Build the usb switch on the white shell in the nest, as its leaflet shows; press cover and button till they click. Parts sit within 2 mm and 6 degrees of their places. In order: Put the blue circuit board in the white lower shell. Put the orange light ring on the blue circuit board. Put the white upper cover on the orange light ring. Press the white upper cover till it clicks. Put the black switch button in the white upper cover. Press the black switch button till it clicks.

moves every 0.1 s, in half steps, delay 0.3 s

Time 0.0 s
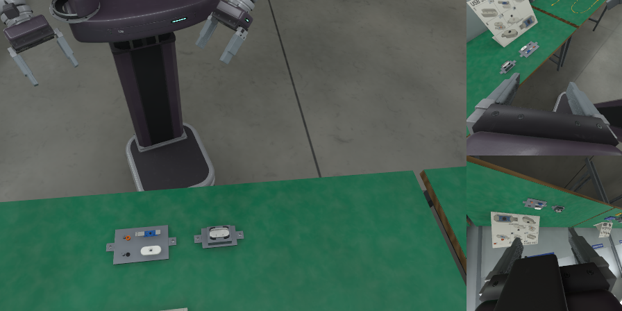C557 R400658409550567444575500566094e382552448 L496656433452565441436519574094e511553480

hold
B503502500
B510507500
L504500499 B520515500
R509500495 L509502495 B530522500
B539528500
B546532500
B550535500
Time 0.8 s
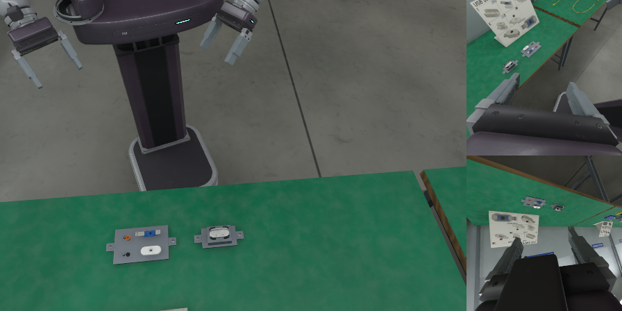C557 R407658405550566444575500566094e390552443 L503656428452565441436520574094e519553475

B552537500
B551537500
B549535500
B544532499
B539528499
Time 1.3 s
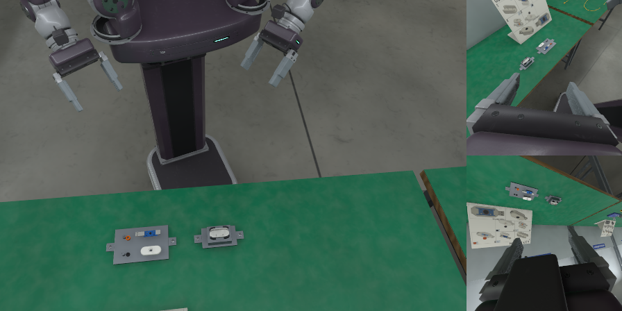C557 R437658387549567444575500566094e418552426 L533656410452565441436519574094e547553458

B530521500
B521514500
B510507500
hold
hold
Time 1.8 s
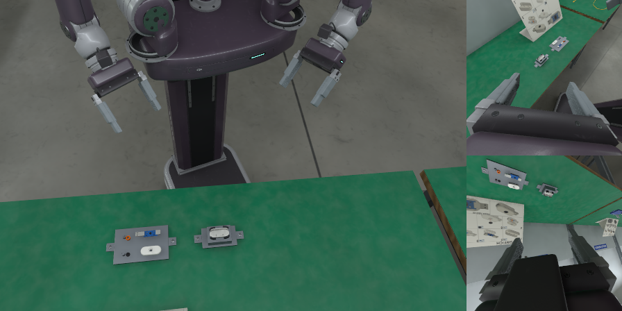C557 R457658375549567444575500566094e436552416 L553657399451565441436519574094e565553448

hold
hold
hold
hold
hold
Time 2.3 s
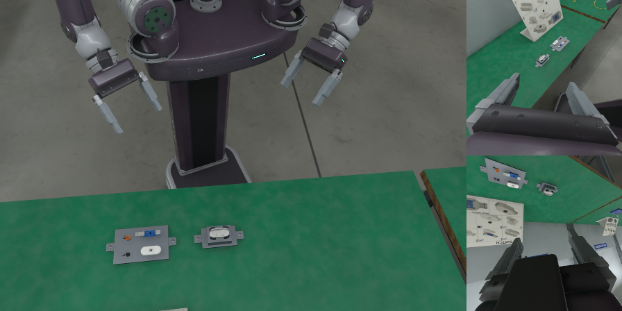C557 R456658375549566444575500566094e438552414 L552656399452565441436520574094e567553446

hold
R497504497502498506460
R496510489506496513460
R497520478510492520460
R495528470515490527461
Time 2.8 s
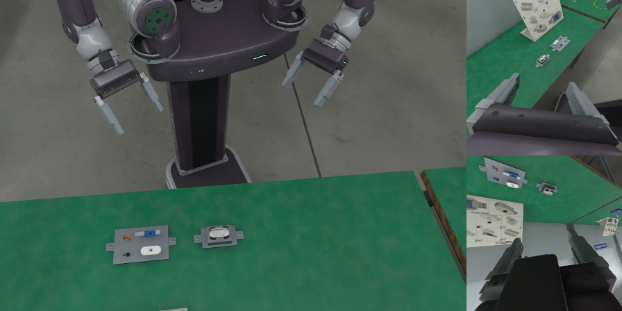C557 R456659374549568445575501567092e439552414 L553656398452565441436519574094e567553446

R494532468518488530500
R493534471518488532500
R492536475520486530500
R494536475520486530500
R494538475521486527500
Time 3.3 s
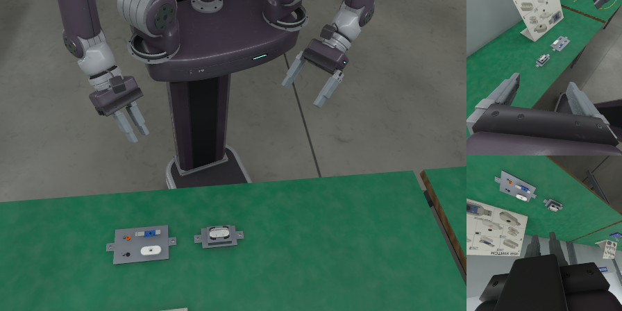C557 R455667366535584459567508574022e446552407 L553656398452565441436519574094e567553446

R495538476521484527500
R495538476523482526500
R495536478522484524500
R497530482517488520500
R498522488512490513500
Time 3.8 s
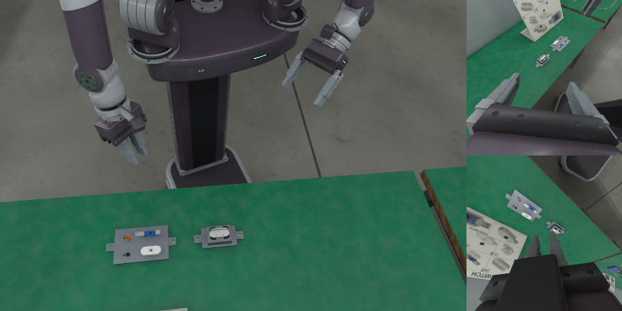C557 R454677359516597482553507585022e450555389 L553656398452565441436519574094e567553446

R500516492511492509500
R498516492510492512500
R494522487502492512500
R493532483491488511500
R494538481480484510500
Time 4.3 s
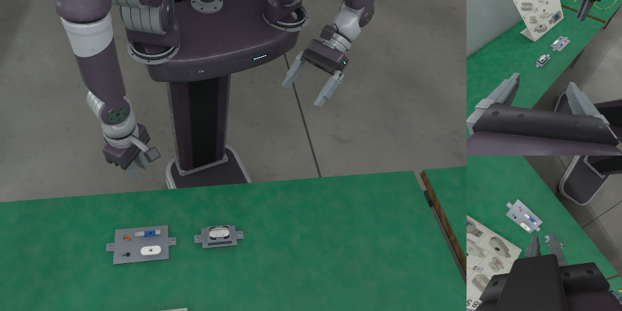C557 R454684355504600496544501590022e453560375 L553656398452565441436519574094e567553446

R496540480471484507500
R500540481466484504500
R497540482466484506500
R495540483465484509500
R495540483466484511500
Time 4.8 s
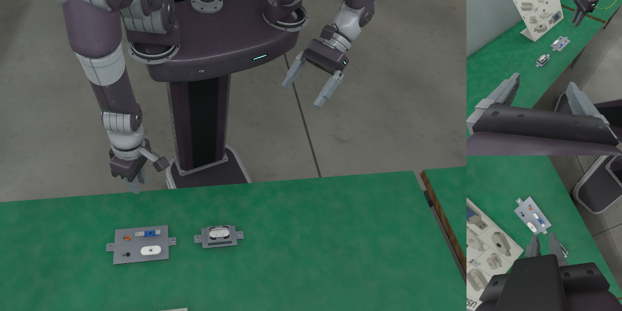C557 R453694350498598481532519593022e455567368 L553656398452565441436519574094e567553446

R495542483475484514500
R493542485488486521500
R493542483503490524500
R493542485517492528500
R493540485526490530500
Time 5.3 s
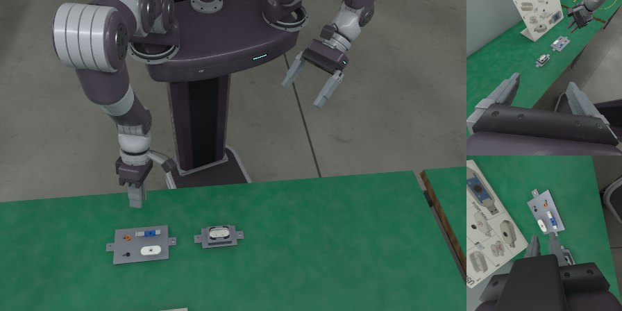C557 R452707344493589455513545588022e456588355 L553656398452565441436519574094e567553446

R493540485530490528500
R494542487531492526500
R494542487532492522500
R495538489532492515500
R494532494531492511500
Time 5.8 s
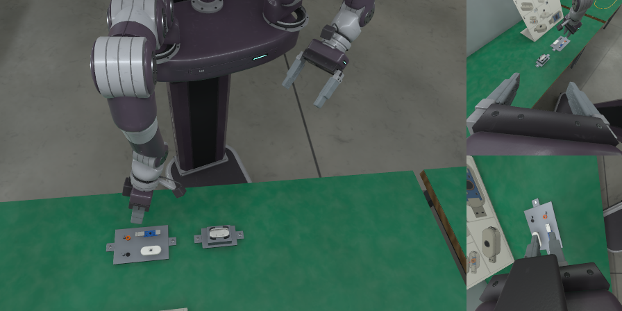C557 R450719339473593474496526597022e467596352 L553656398452565441436519574094e567553446

R494524495523494507500
R497516499516496503500
R496512501
R495512504
R496510501
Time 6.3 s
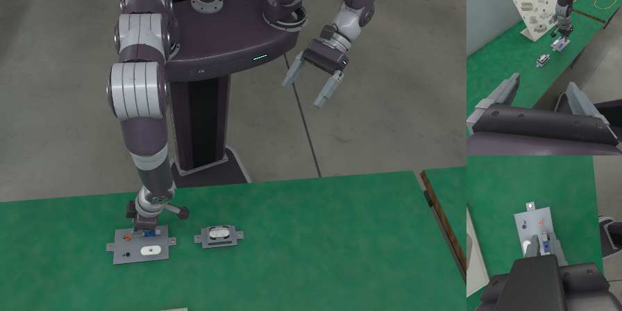C557 R449727336464593495489501599022e469605349 L553656398452565441436519574094e567553446

R496506501
R497504503
hold
hold
hold
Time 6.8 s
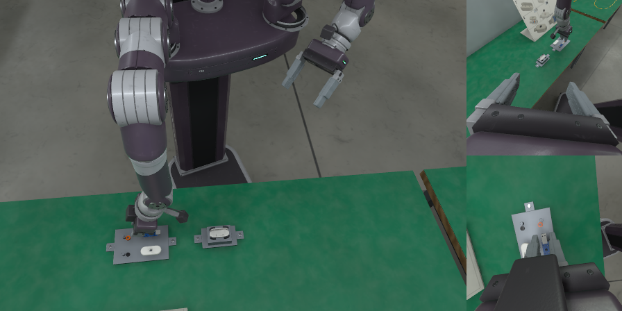C557 R448730336464593496488500599022e468608349 L553656398452565441436519574094e567553446

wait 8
R499498503
hold
hold
R492506500
R487516498
R486524496
R488526495
R493520498498500501500
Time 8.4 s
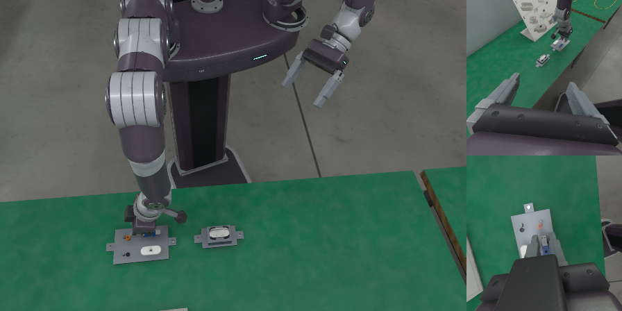C557 R446732336464593496488500599022e467610348 L553656398452565441436519574094e567553446

R496512501
R501504502
R501500502
hold
R501498502500500500492
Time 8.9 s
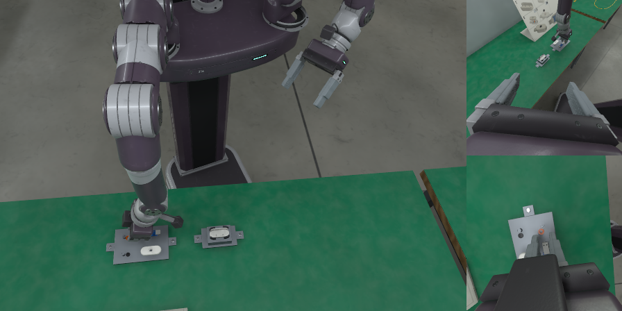C557 R445737335464593495488500599022e465615348 L553656398452565441436519574094e567553446

hold
hold
hold
R499498503500500500493
hold
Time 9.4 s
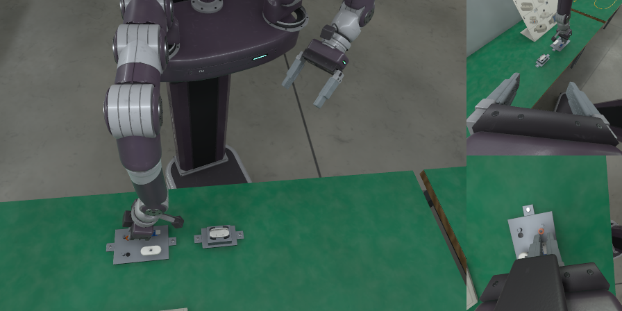C557 R445737335464593495488500599014e466615348 L553656398452565441436519574094e567553446

hold
hold
R501488502
R501478502499498498500
R505474503499490498500
R513472502500478500500
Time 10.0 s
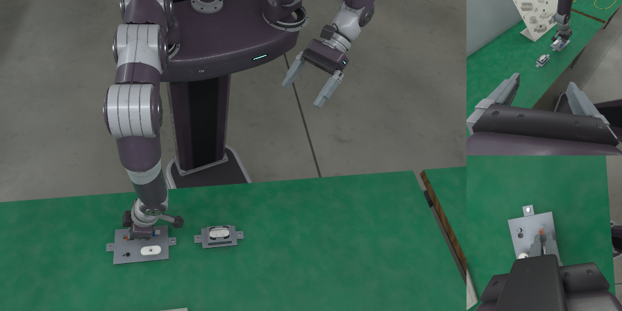C557 R445736335464593495488500599011e465614348 L553656398452565441436519574094e567553446

R537466503501446502500
R558464505501416502500
R573470505500404500500
R579480505501402497500
R581486504501400497500
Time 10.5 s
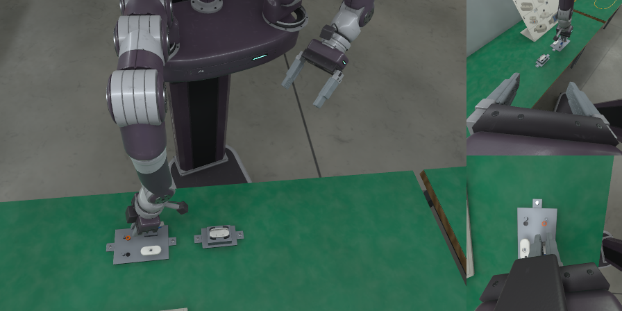C557 R452728335468593482451500587011e471605350 L553656398452565441436519574094e567553446

R581490504501400497500
R581492504501398496500
R581494504501398496500
R582496502501400497500
R582498502501400497500
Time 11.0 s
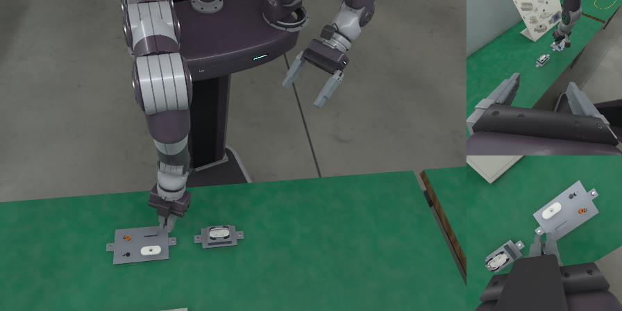C557 R474725336495593464401499513011e479602352 L553656398452565441436519574094e567553446

R581500504501398497500
R579500505501400497500
R580502502499400498500
R580502500499400498500
R576504502499404498500
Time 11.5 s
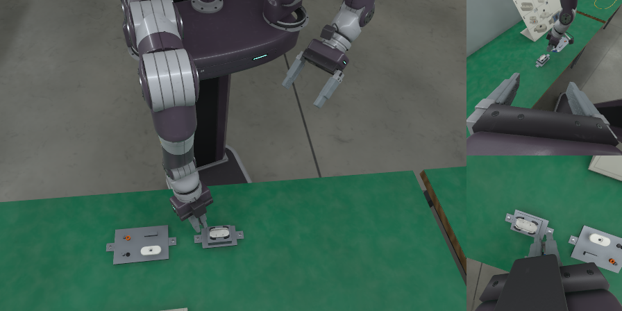C557 R497724337526593475431500427011e482601353 L553656398452565441436519574094e567553446

R566508503499414498500
R546510500497438499500
R527510500497460499500
R511510501499480498500
R503512501
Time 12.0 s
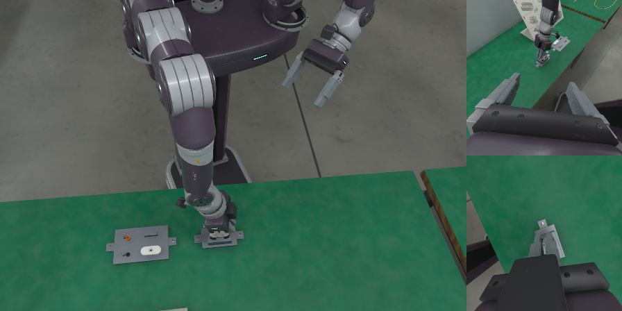C557 R516726338536593501505499400011e488605354 L553656398452565441436519574094e567553446

R500510500
R498508501
R498504501
hold
hold
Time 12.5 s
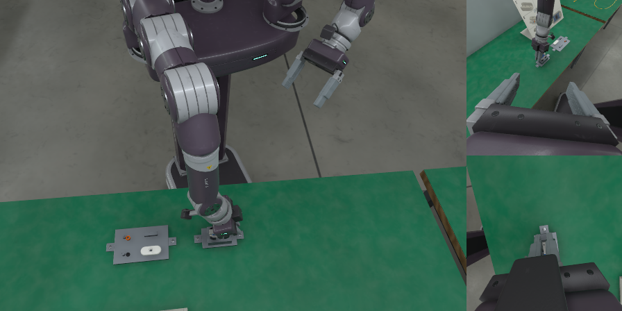C557 R517729338536593504513499401011e489609354 L553656398452565441436519574094e567553446

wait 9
R501502504
R501504504498500501500
R501504504
R499504504
hold
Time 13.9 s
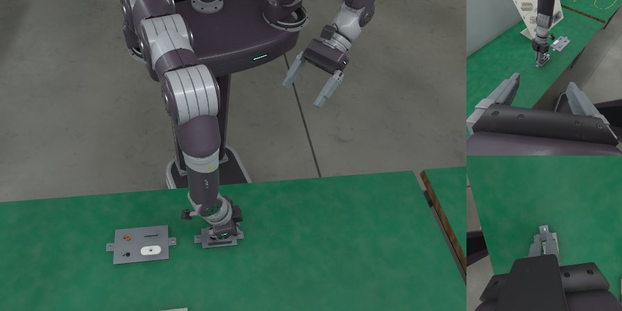C557 R517730338536593504513499401011e489610354 L553656398452565441436519574094e567553446

R499500503
hold
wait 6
R500500500499500498500
R500502500
R499504503
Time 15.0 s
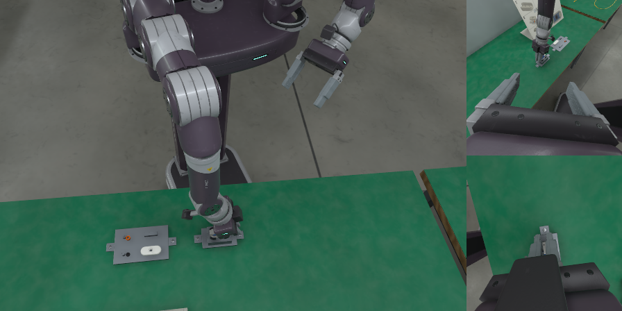C557 R518731338536593503513498401011e490610354 L553656398452565441436519574094e567553446

R499504503
R499504503
R499504503
hold
R500502500
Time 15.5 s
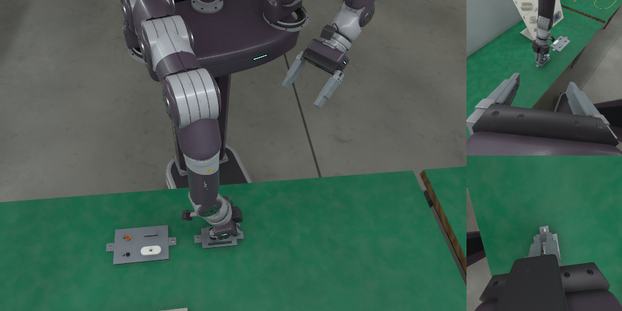C557 R518732338537593503513498401011e489612354 L553656398452565441436519574094e567553446

hold
hold
hold
hold
hold
R499498503498500501511
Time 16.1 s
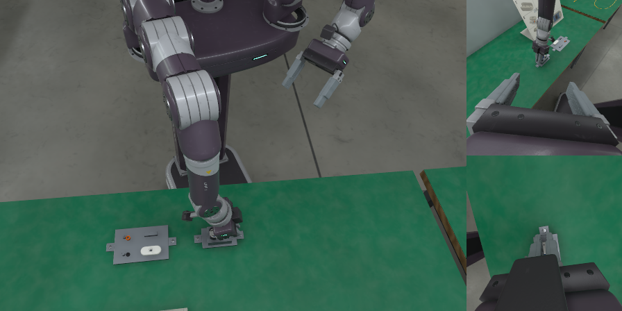C557 R518733338537593503513498401011e489613354 L553656398452565441436519574094e567553446

hold
R498498501500500500500
hold
hold
hold
R501486502
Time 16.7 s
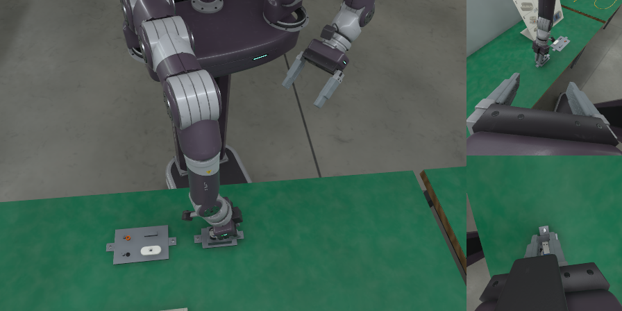C557 R518733338536593503513498401022e490612354 L553656398451565441436519574094e567553446

R497474503
R482472502500504500500
R460474500500508500500
R424478498502514499500
R390482496502522499500
R373488496502526499500
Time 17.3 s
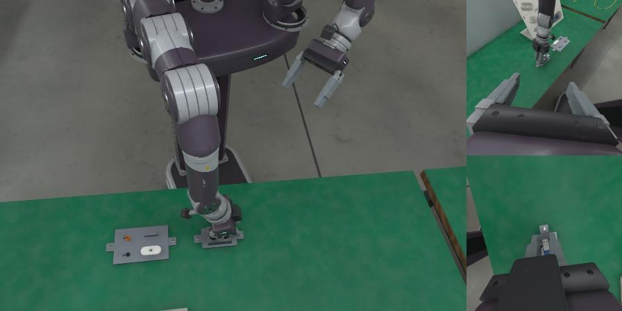C557 R515728338536593502511498401022e486607353 L553656398451565441436519574094e567553446

R369494495500526500500
R370498494500526500500
R373502496500526500500
R372506494501526502500
R372508494499526503500
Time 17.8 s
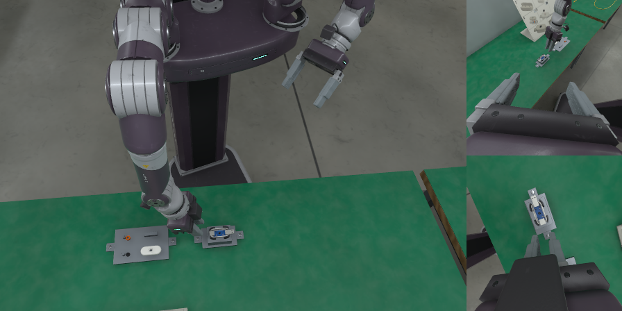C557 R484725336537593495490498401022e459603350 L553656398451565441436519574094e567553446

R379512494499526503500
R390518496501522502500
R422520497501516502500
R455518497501510502500
R480516498501506502500
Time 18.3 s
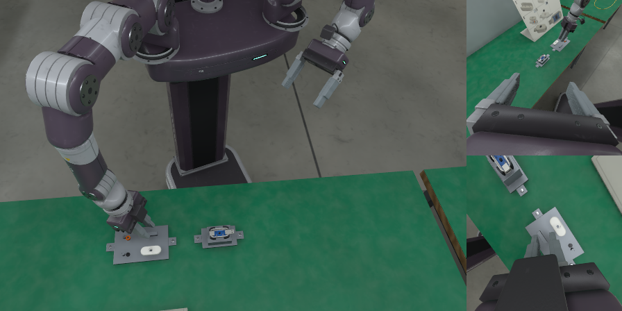C557 R450728334535593486467498406022e432606354 L553656398451565441436519574094e567553446

R494514500
R501510502
R501508502
R501504502
hold
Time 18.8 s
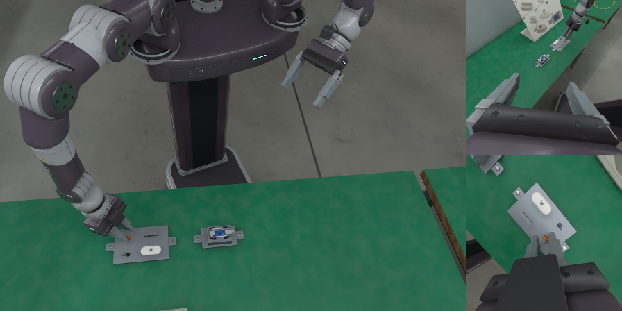C557 R441733333533593484460499408022e427611355 L553656398452565441436519574094e567553446

hold
hold
hold
R501498502
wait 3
R504506501
R506516500
R506520500
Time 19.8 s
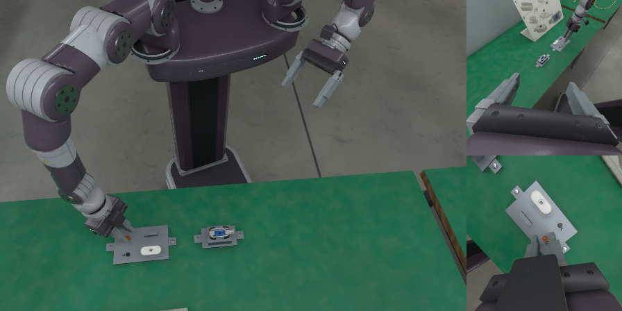C557 R441734333533593484460498408022e428612355 L553656398452565441436519574094e567553446

R504520501
R503514501
R501508502
hold
hold
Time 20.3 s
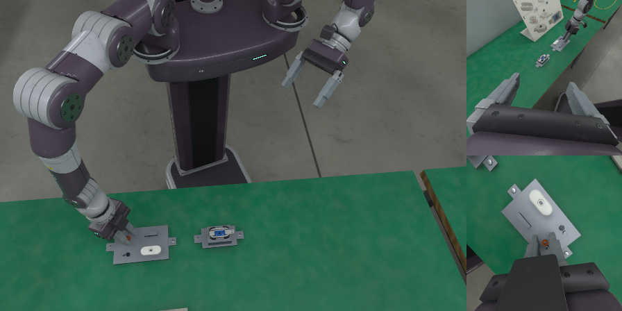C557 R443739333533593484460499408022e428617354 L553656398452565441436519574094e567553446

R501498502499500498493
hold
hold
hold
R501498502500500500495
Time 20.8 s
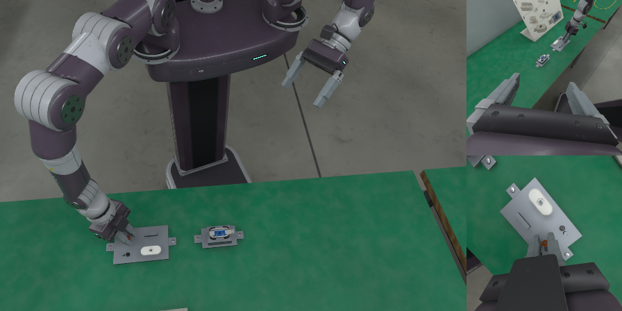C557 R443739333534593484460499408015e428618354 L553656398452565441436519574094e567553446

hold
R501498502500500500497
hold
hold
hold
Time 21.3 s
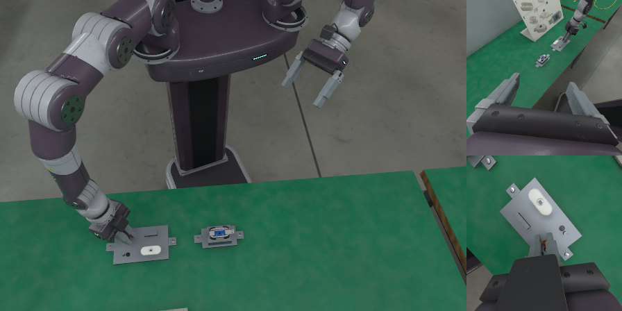C557 R443739333534593484460499408011e428618354 L553656398452565441436519574094e567553446

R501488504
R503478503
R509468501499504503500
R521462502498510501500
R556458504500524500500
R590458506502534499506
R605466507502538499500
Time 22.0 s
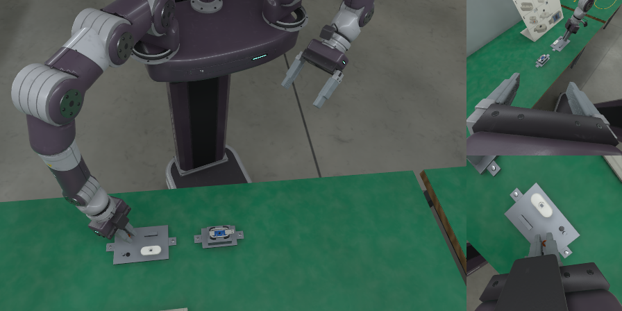C557 R445733333533593482457498410012e430611354 L553656398452565441436519574094e567553446

R609476506499540498500
R611484505499542498500
R611490505502542499500
R608494504500540500500
R608496504499540498500
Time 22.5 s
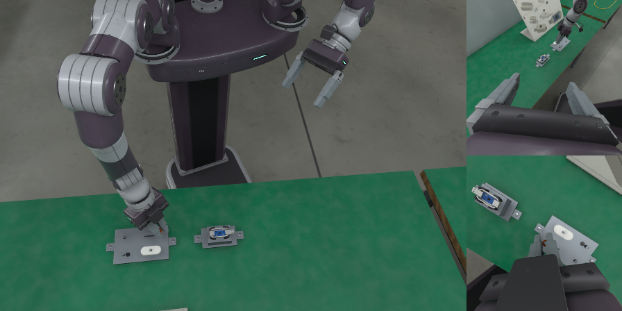C557 R472726333525593473428499431011e457603351 L553656398452565441436519574094e567553446

R604502503499538498500
R595506504500534500500
R568508504500526500500
R540508502497516499500
R515512502499508498500
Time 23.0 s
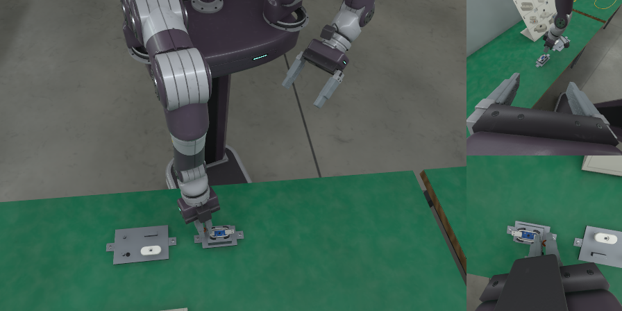C557 R501726334514593466408500461011e491603358 L553656398452565441436519574094e567553446

R502512499
R497510499500500500500
R498508501e505508490 Le498500501
R499504503
hold
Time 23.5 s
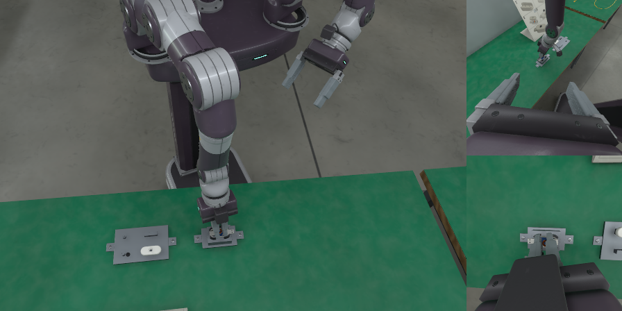C557 R507729334512593465405500468011e497607360 L553656398452565441436519574094e567553446

hold
hold
hold
hold
hold
hold
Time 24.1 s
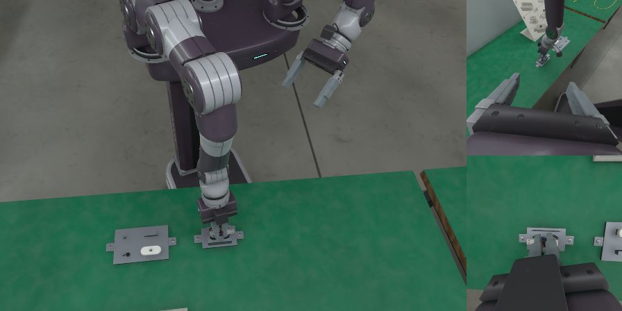C557 R507730334512593465405500468011e498607359 L553656398452565441436519574094e567553446

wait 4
R499500503
hold
R501502502497500499500
hold
R500502500
hold
R499502503
hold
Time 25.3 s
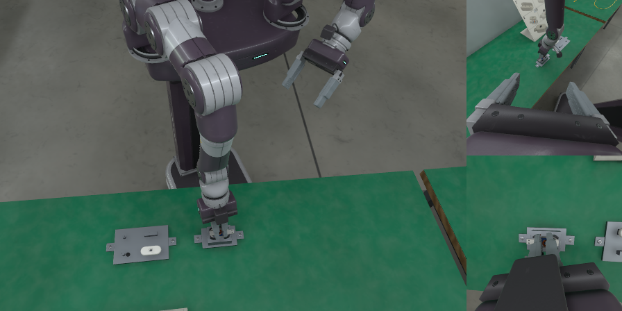C557 R507731334513592464405500468011e498608359 L553656398452565441436519574094e567553446

hold
hold
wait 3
R498498501500500500510
R498498501500500500505
hold
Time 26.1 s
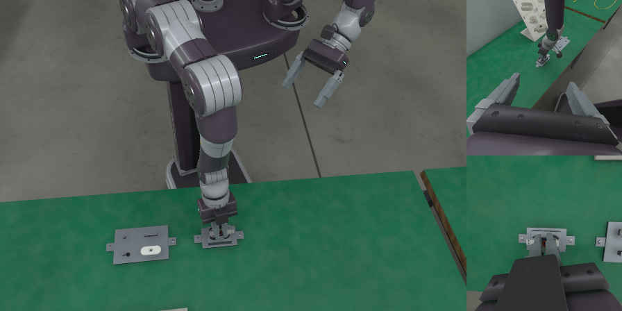C557 R507731334513592464405500468011e498609359 L553656398452565441436519574094e567553446

hold
hold
hold
R501494502
R498486501
R487478500500502500500
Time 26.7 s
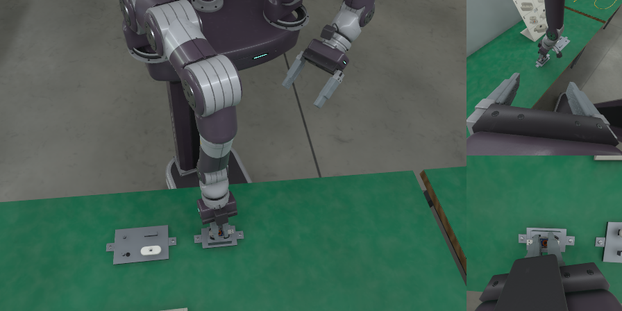C557 R507731334512592464405500468016e498609359 L553656398452565441436519574094e567553446

R472474496500504500540
R442476489500506500540
R412478481498510501540
R397484480498512501510
R395492480498512501500
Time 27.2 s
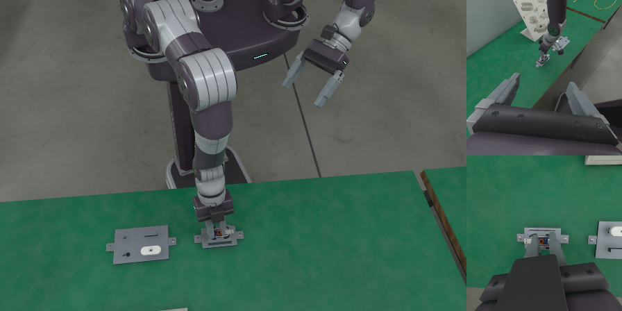C557 R501726333511592464404500470053e492604357 L553656398451565441436519574094e567553446

R395496478500514500500
R399500477501514502500
R404508480499512503500
R413514483499510503500
R438516488500508500500
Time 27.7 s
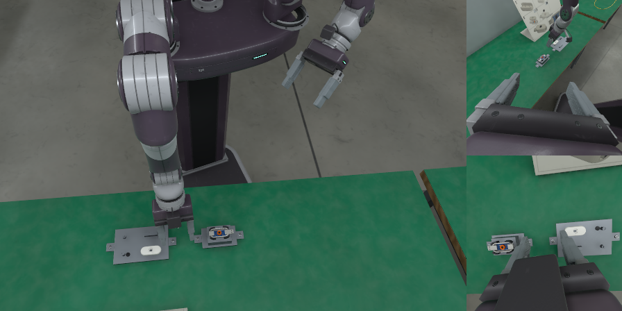C557 R475724327508592462402500481063e473602352 L553656398451565441436519574094e567553446

R467518494500506500500
R487516500
R496512501
R501510502
R501508502
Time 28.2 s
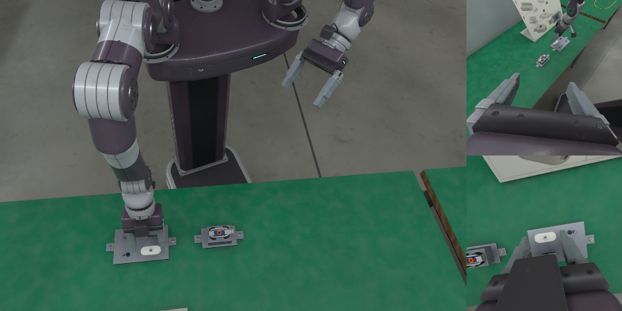C557 R458729323505592462401500488063e456607350 L553656398452565441436519574094e567553446

hold
R499500503
hold
hold
hold
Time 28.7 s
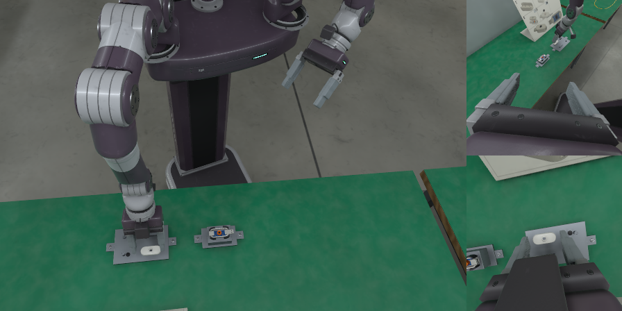C557 R458731324504592461401500488063e456609349 L553656398452565441436519574094e567553446

hold
hold
R501498502
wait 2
R501508497
R505516494
R505520496497502499500
R503520497
R500516500
R500508500
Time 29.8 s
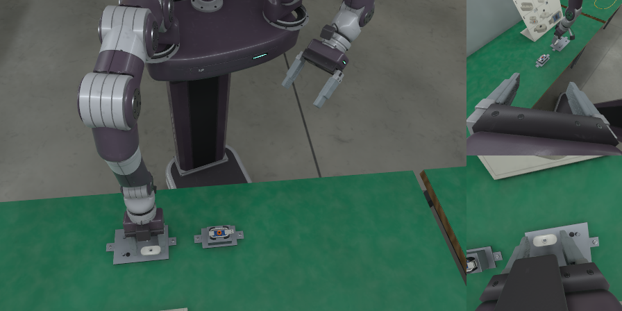C557 R459734322504592461401500488063e456612349 L553656398452565441436519574094e567553446

hold
hold
R501498502500500500495
hold
hold
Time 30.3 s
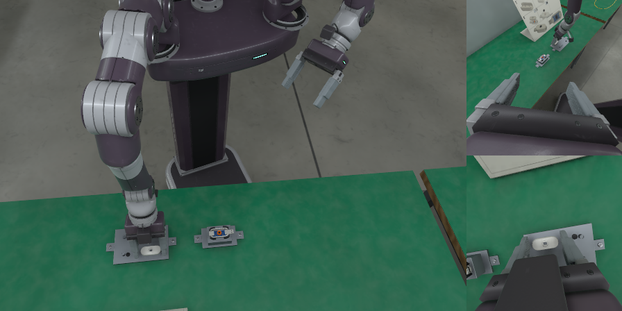C557 R459737322505592460401500489063e456615349 L553656398452565441436519574094e567553446

hold
R501498502500500500493
hold
hold
hold
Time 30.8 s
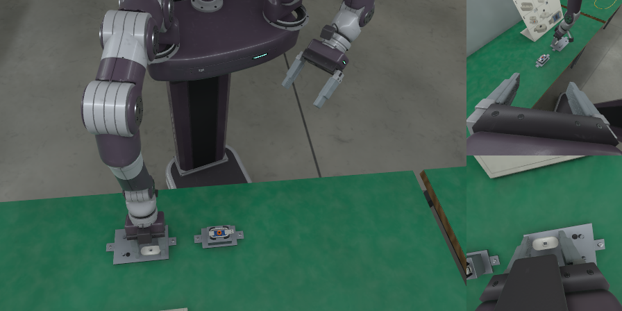C557 R459737322505592461401500489054e456615349 L553656398452565441436519574094e567553446

R499488503500500500496
R501478502
R506470505
R519464507498500501500
R548458514
R578456522
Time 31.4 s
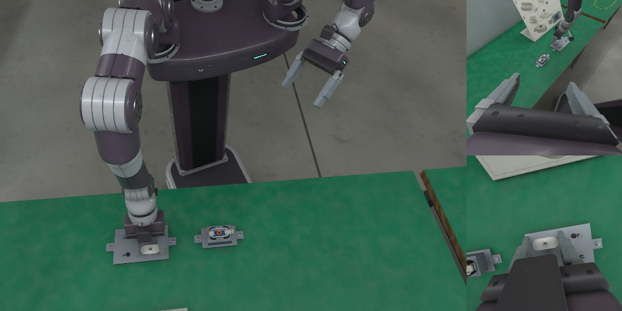C557 R459733322505592461401500489054e457611349 L553656398452565441436519574094e567553446

R596466527
R603478529
R603490529
R603496529
R599502528499498498500
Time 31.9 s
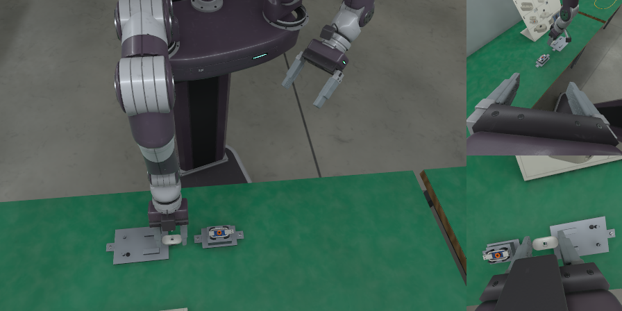C557 R480724328504592460401499489054e477602353 L553656398452565441436519574094e567553446

R587506525
R564510518
R536512510
R514514504
R503514501
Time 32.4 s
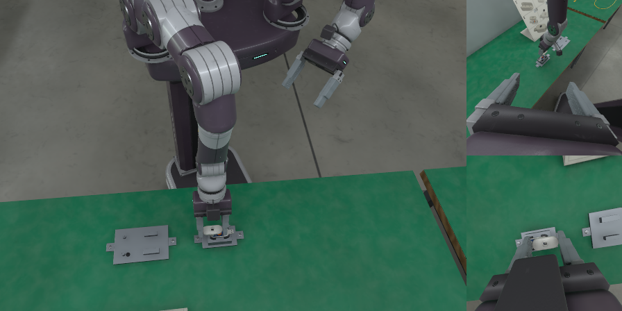C557 R505725334505591460401500488054e499603361 L553656398452565441436519574094e567553446

R499510503
R499506503
R498504501
hold
hold
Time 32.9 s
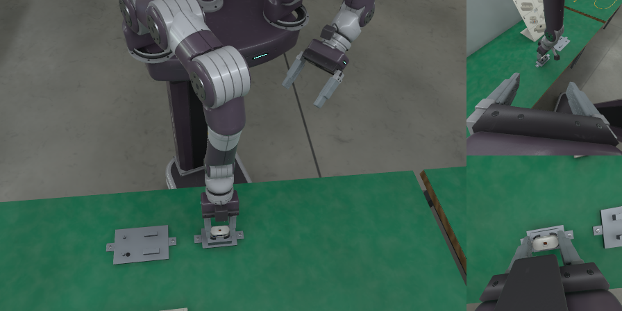C557 R507729334505591460401501488054e501607362 L553656398452565441436519574094e567553446

hold
R499498503
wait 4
R498500501
R498502501
R499504503
R499504503
R498504501
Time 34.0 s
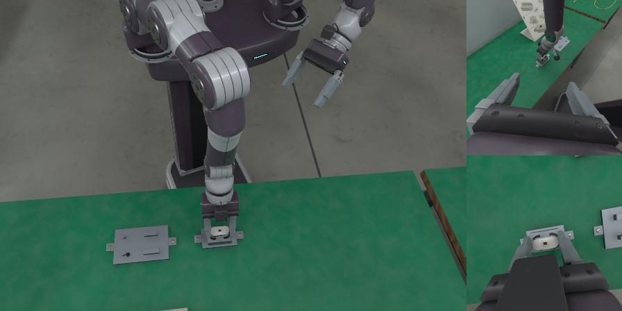C557 R507729334505591460401500488054e501607362 L553656398451565441436519574094e567553446

R498504501
hold
R499500503
hold
hold
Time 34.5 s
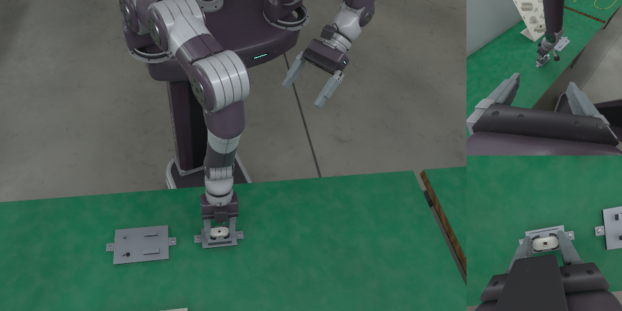C557 R506731334505591460401500488054e501609361 L553656398452565441436519574094e567553446

hold
hold
hold
R500498500500500500510
R500498500500500500507
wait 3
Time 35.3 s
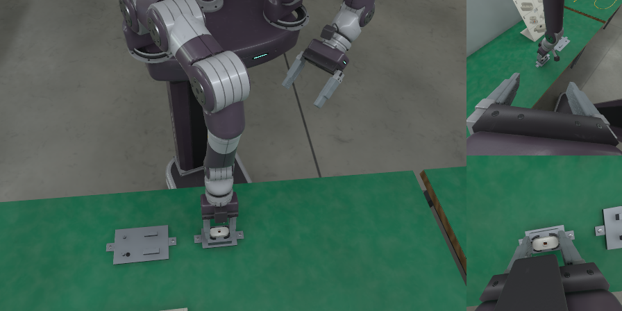C557 R507731334505591460401500488063e501609362 L553656398451565441436519574094e567553446

hold
R498492501
R498486501498500501500
R499486498
R499490496497500499500
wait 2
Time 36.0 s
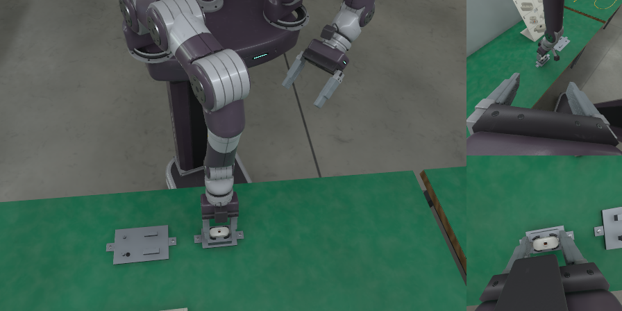C557 R506729334505591459401500488061e501607362 L553656398451565441436519574094e567553446

hold
R501498502500500500460
R501498502500500500460
R500498500500500500466
R498498501
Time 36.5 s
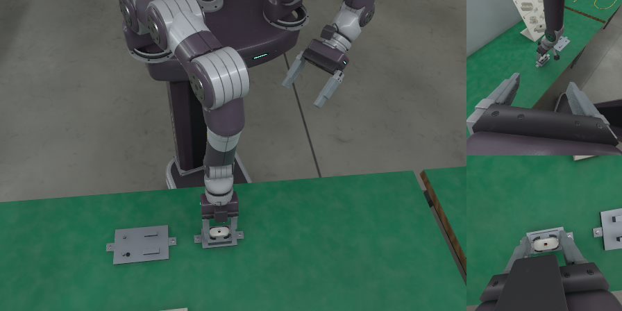C557 R506728334506591459401501488060e501607362 L553656398451565441436519574094e567553446

hold
hold
R499500503
R499502503
R498506501
R500508500
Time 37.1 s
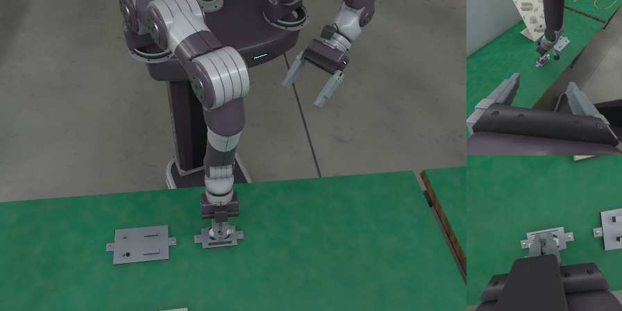C557 R507729334505591459401501488012e501607362 L553656398452565441436519574094e567553446

R500510500
R499516498
R499518498
R499520498
hold
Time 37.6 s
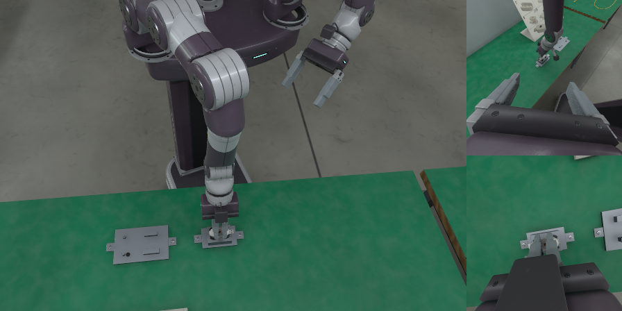C557 R507729333505591458401501488012e501608362 L553656399451565441436519574094e567553446

hold
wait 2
R497502499
R495488497
R482476495503490503500
R460472493505478509506
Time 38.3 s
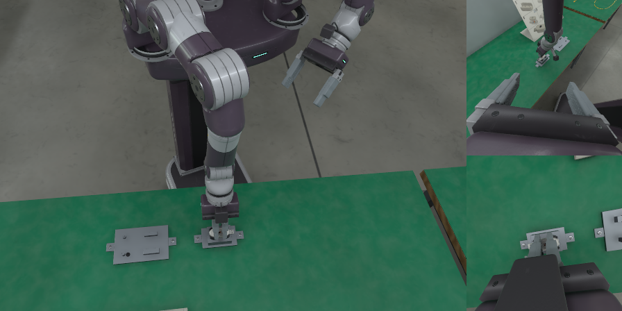C557 R507730333505591458401500488012e501608362 L553656399452565441436519574094e567553446

R422480491507452515500
R388490484510428518500
R372500479517418526500
R374506478519422534500
R405506484517440526500
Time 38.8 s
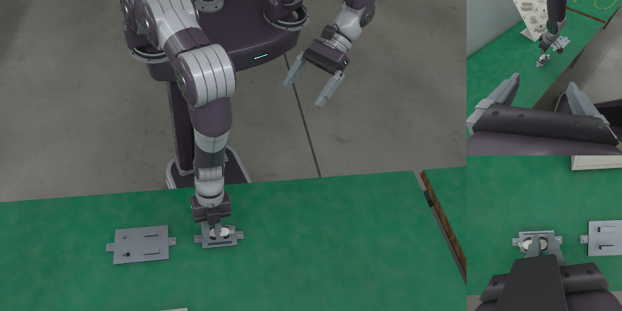C557 R495725331508593464408493462018e484602355 L553656398451565441436519574094e567553446

R441504491513460515500
R458504494509470510500
R459504496509472510500
R457504490509474510500
R455504489509474508500
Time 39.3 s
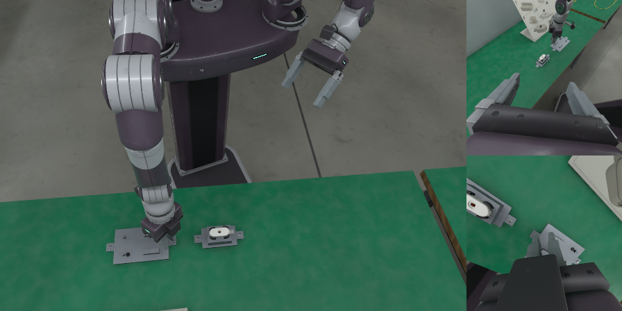C557 R469726326503598481446486417018e465602351 L553656398452565441436519574094e567553446

R458506492510474505500
R462508493509474501500
R467508494508474500500
R465506494508474500500
R463506497509476501500
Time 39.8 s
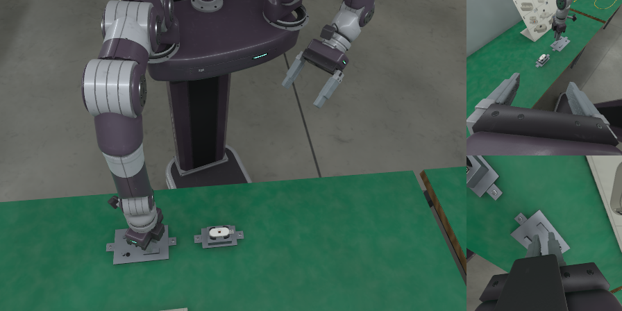C557 R457729324500600491469491405018e457605349 L553656398452565441436519574094e567553446

R465508496507476502500
R468514497503474501500
R472518496500476500500
R483518499500484500500
R494514500
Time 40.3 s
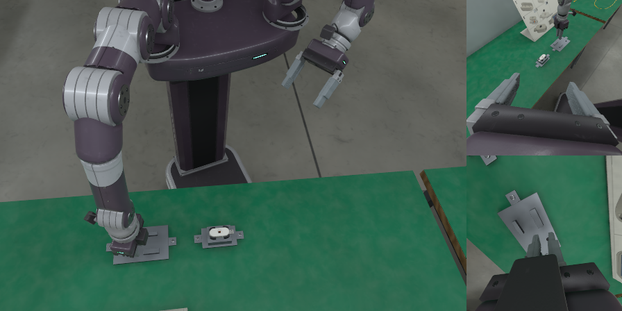C557 R448731322501600498492498400018e450610349 L553656398452565441436519574094e567553446

R500510500
R501506502
R501504504
R501502502
hold
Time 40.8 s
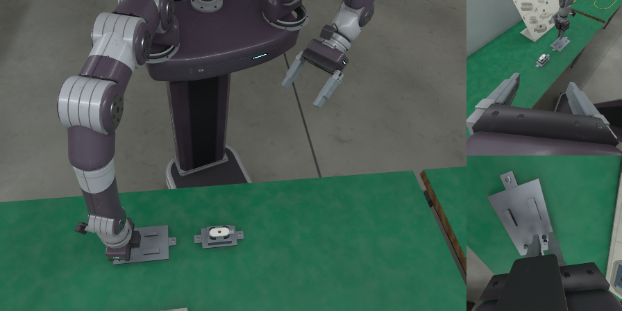C557 R444736322501600499502499400018e448614349 L553656398452565441436519574094e567553446

hold
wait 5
R499504503
R499510503
R499514504
R499514504500502500500
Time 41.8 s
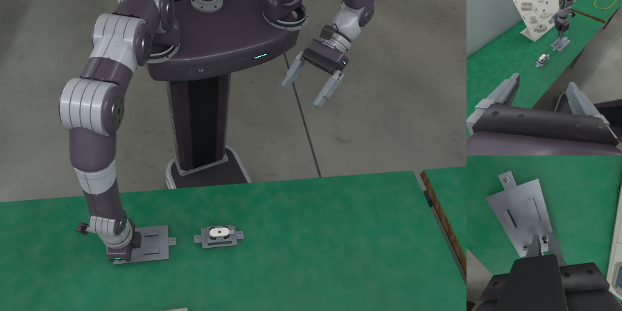C557 R444737322501600498502498400018e448615349 L553656398452565441436519574094e567553446

R499510503
R500504500
R501502502
hold
hold
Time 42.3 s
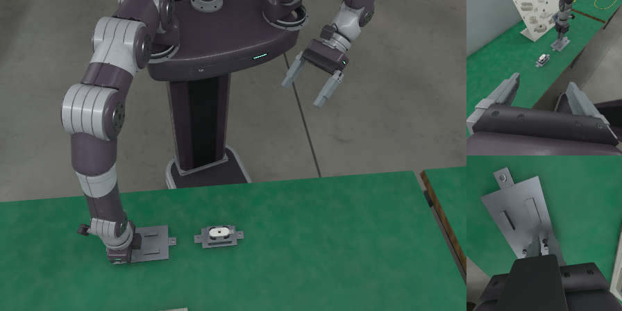C557 R444740322501600499501499400018e448618349 L553656398452565441436519574094e567553446

R501498502500500500496
hold
hold
hold
R501496502498500501495
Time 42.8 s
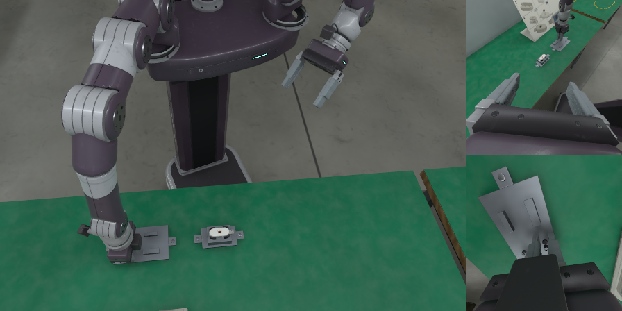C557 R444741322501600499501499400014e448619349 L553656398452565441436519574094e567553446

hold
R501498502500500500497
hold
hold
hold
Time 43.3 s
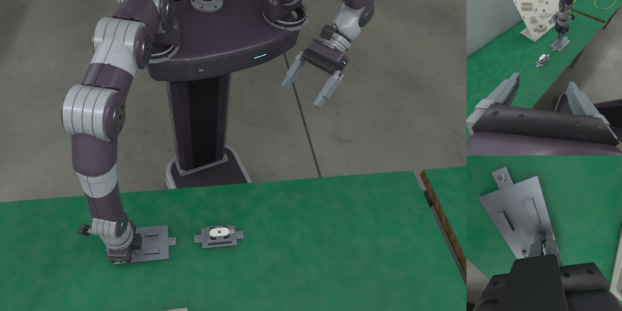C557 R444740322501600498501498400010e448618349 L553656398452565441436519574094e567553446

R501488502
R501478504
R508468504500504500500
R521462506500512500500
R554458512500526500500
R586456521500538500500
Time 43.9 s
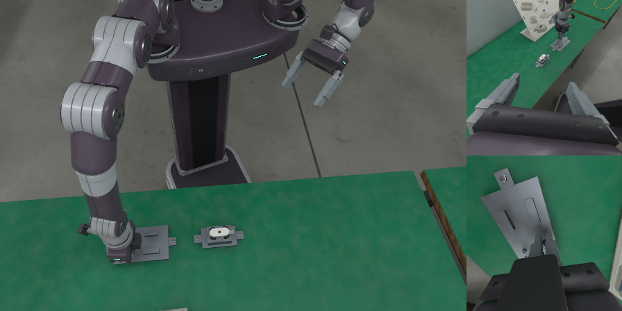C557 R444738322501600498501498400010e448614349 L553656398452565441436519574094e567553446

R604462524502544499500
R608472525502546499500
R611482526502546499500
R610488524500546500500
R610492524499546498500
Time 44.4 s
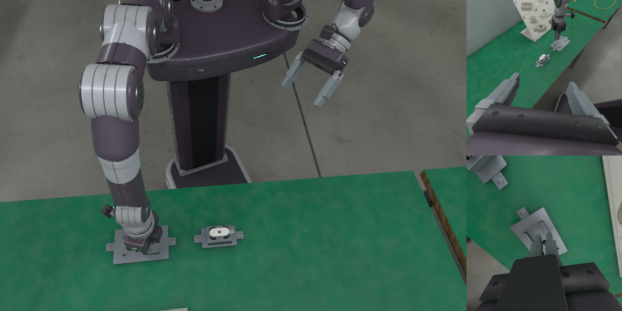C557 R464728326500600498470498405010e465603350 L553656398452565441436519574094e567553446

R612494524501546497500
R608500523501544497500
R597504522501540497500
R570508516501528497500
R542508508499518498500
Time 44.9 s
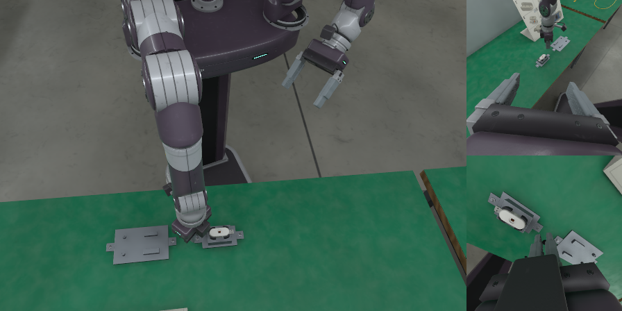C557 R494725332500600498433499426010e488602355 L553656398452565441436519574094e567553446

R518512505
R505514503
R498510501
R498506501
R499504503
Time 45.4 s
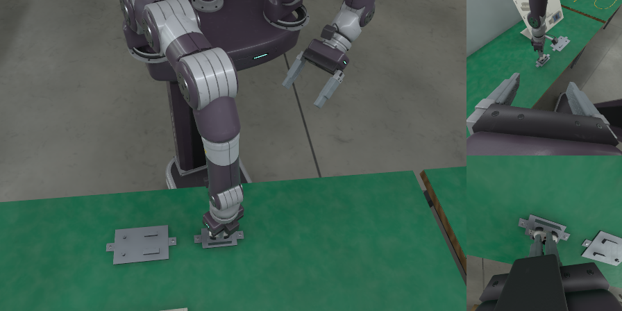C557 R508728335501600498420499440010e496606358 L553656398452565441436519574094e567553446

R499502503
hold
hold
hold
hold
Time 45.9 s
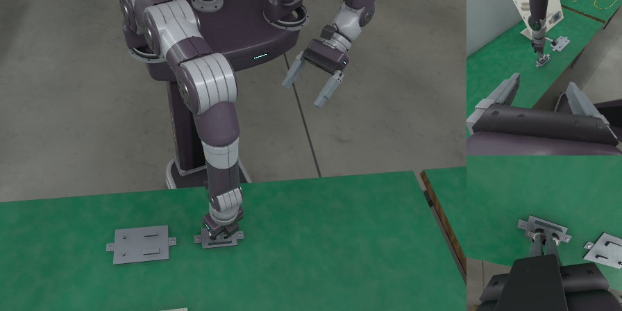C557 R508730335501600498420500440010e496607358 L553656398452565441436519574094e567553446

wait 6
R498500501
hold
R496500501
R497502503500502500500
hold
R498502501
hold
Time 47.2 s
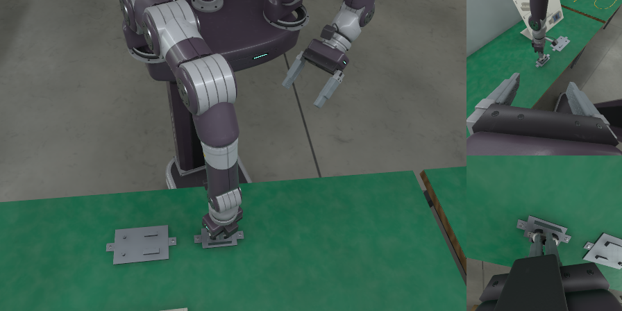C557 R507730335501600498420500440010e496607358 L553656398452565441436519574094e567553446

hold
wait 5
R499498503
R499496504
R499496504
R499498504
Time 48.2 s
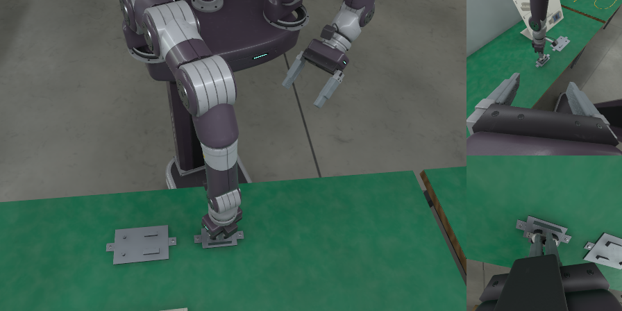C557 R507731335501600498420500440010e496608358 L553656398452565441436519574094e567553446

hold
R499500503
hold
hold
hold
hold
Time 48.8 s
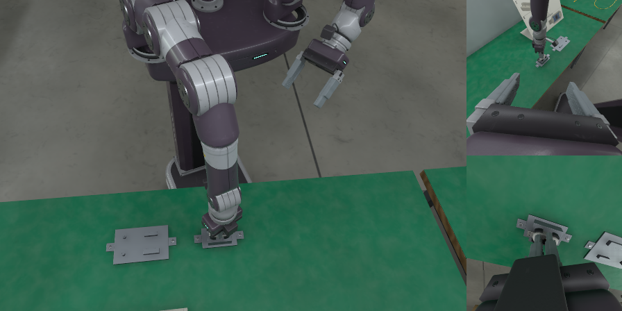C557 R507731336501600498420500440010e496608358 L553656398452565441436519574094e567553446

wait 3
R498498501
R498496501
R499496498
hold
R500500500
hold
hold
R498500501
hold
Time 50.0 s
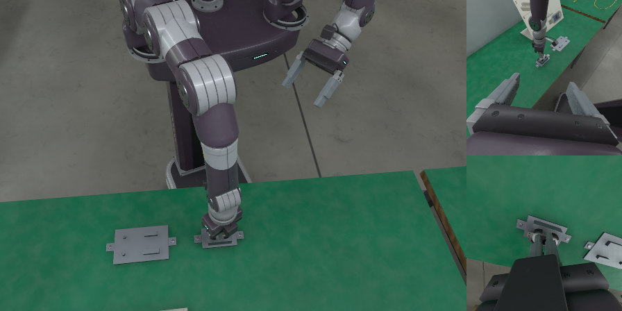C557 R507731335501600498420500440010e496608358 L553656398452565441436519574094e567553446

hold
R499498503
hold
hold
R499498503500500500506
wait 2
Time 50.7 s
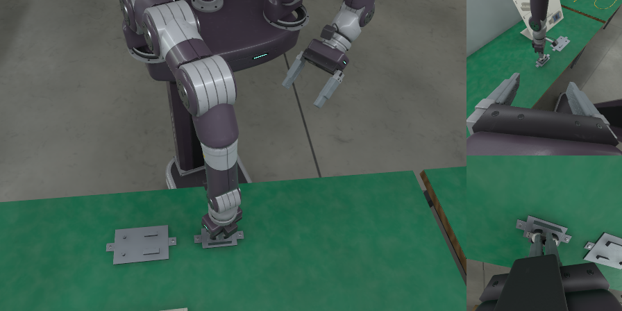C557 R507731335501600498420500440010e496608358 L553656398452565441436519574094e567553446

R500498500
hold
hold
hold
R499496503
R499494503
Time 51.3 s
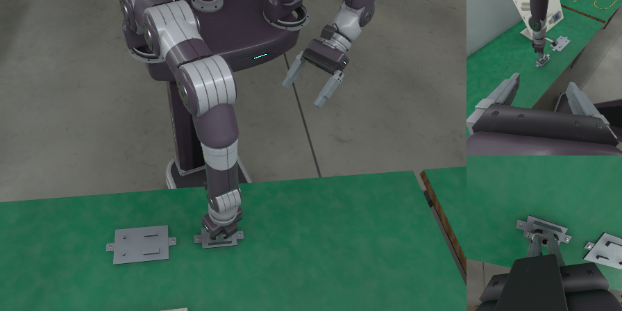C557 R507731335501600498420500440016e496608358 L553656398452565441436519574094e567553446

hold
R499496503501500502500
R498496501501500502491
hold
hold
R499502503
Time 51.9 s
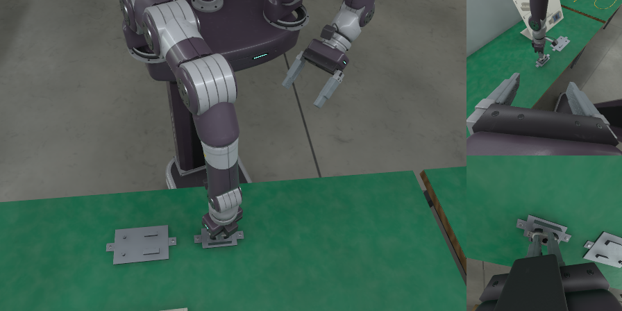C557 R507730335500600499420499440004e496607358 L553656398452565441436519574094e567553446

R501504502
R501504502
R498504501
R498506501
R498508501
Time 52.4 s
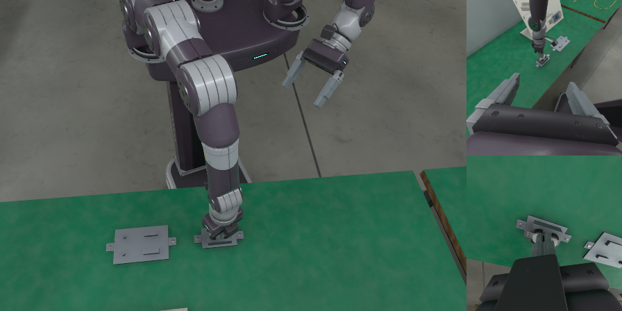C557 R507731335500600499420499440004e496608358 L553656398452565441436519574094e567553446

hold
hold
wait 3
R499494503
R499482503499500498540
R498476501500500500540
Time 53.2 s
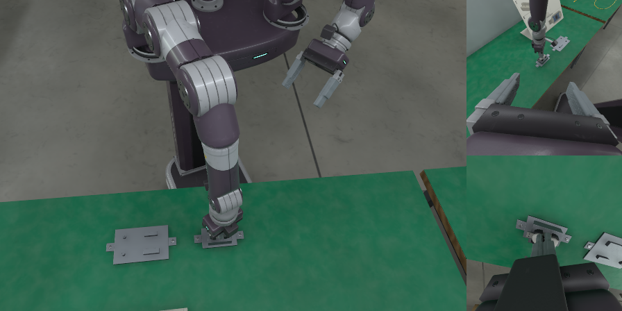C557 R507731335500600499420499440004e496608358 L553656398451565441436519574094e567553446

R497474503500500500540
R495464510492500494540
R491454518482500491535
R489452524478500490500
R486454529477500488500
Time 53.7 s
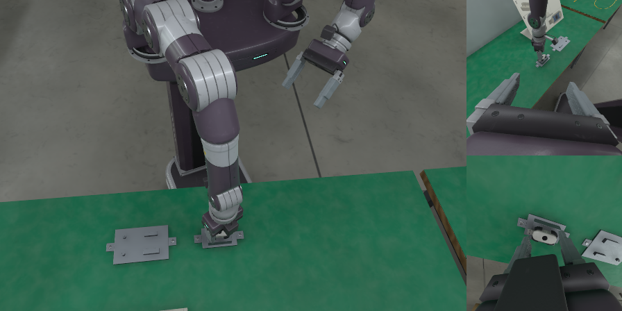C557 R507726335501600498420499440074e495601359 L553656398452565441436519574094e567553446

R481458533478500490500
R481460533478500490500
R482464531480500489500
R485470526482500491500
R491478518487500493500
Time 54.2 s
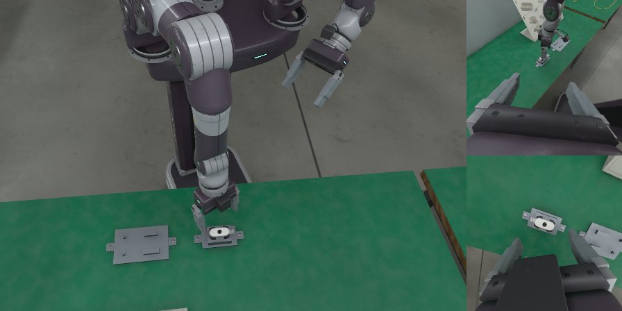C557 R503714343511597478419495441094e493588364 L553656398451565441436519574094e567553446

R495486510492500496500
hold
R499498503
hold
R499498503
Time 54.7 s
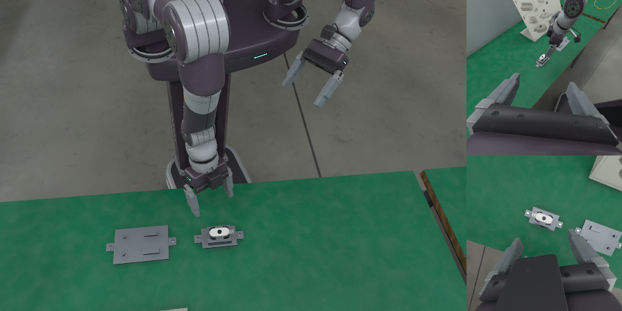C557 R501708347517592466419494442094e492585366 L553656398451565441436519574094e567553446

hold
hold
hold
hold
hold
hold
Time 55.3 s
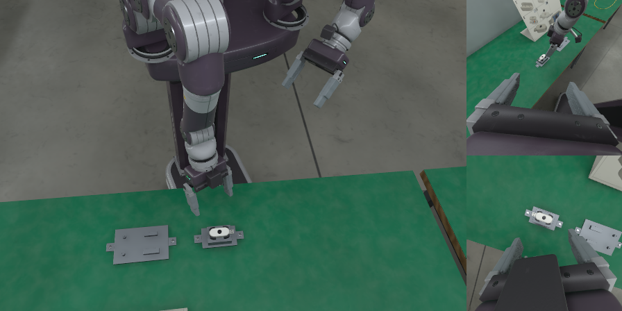C557 R501707348517592466419494442094e492585366 L553656398452565441436519574094e567553446

hold
hold
hold
hold
hold
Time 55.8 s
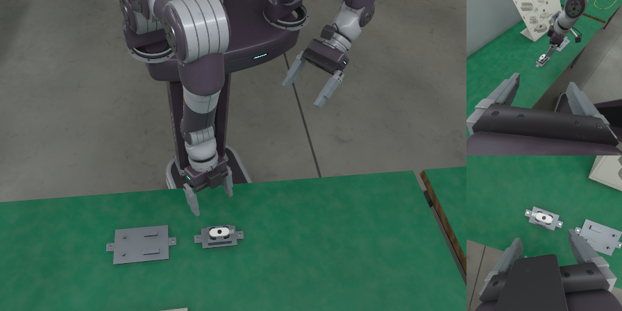C557 R501708347517592466419494442094e492585366 L553656398452565441436519574094e567553446

done
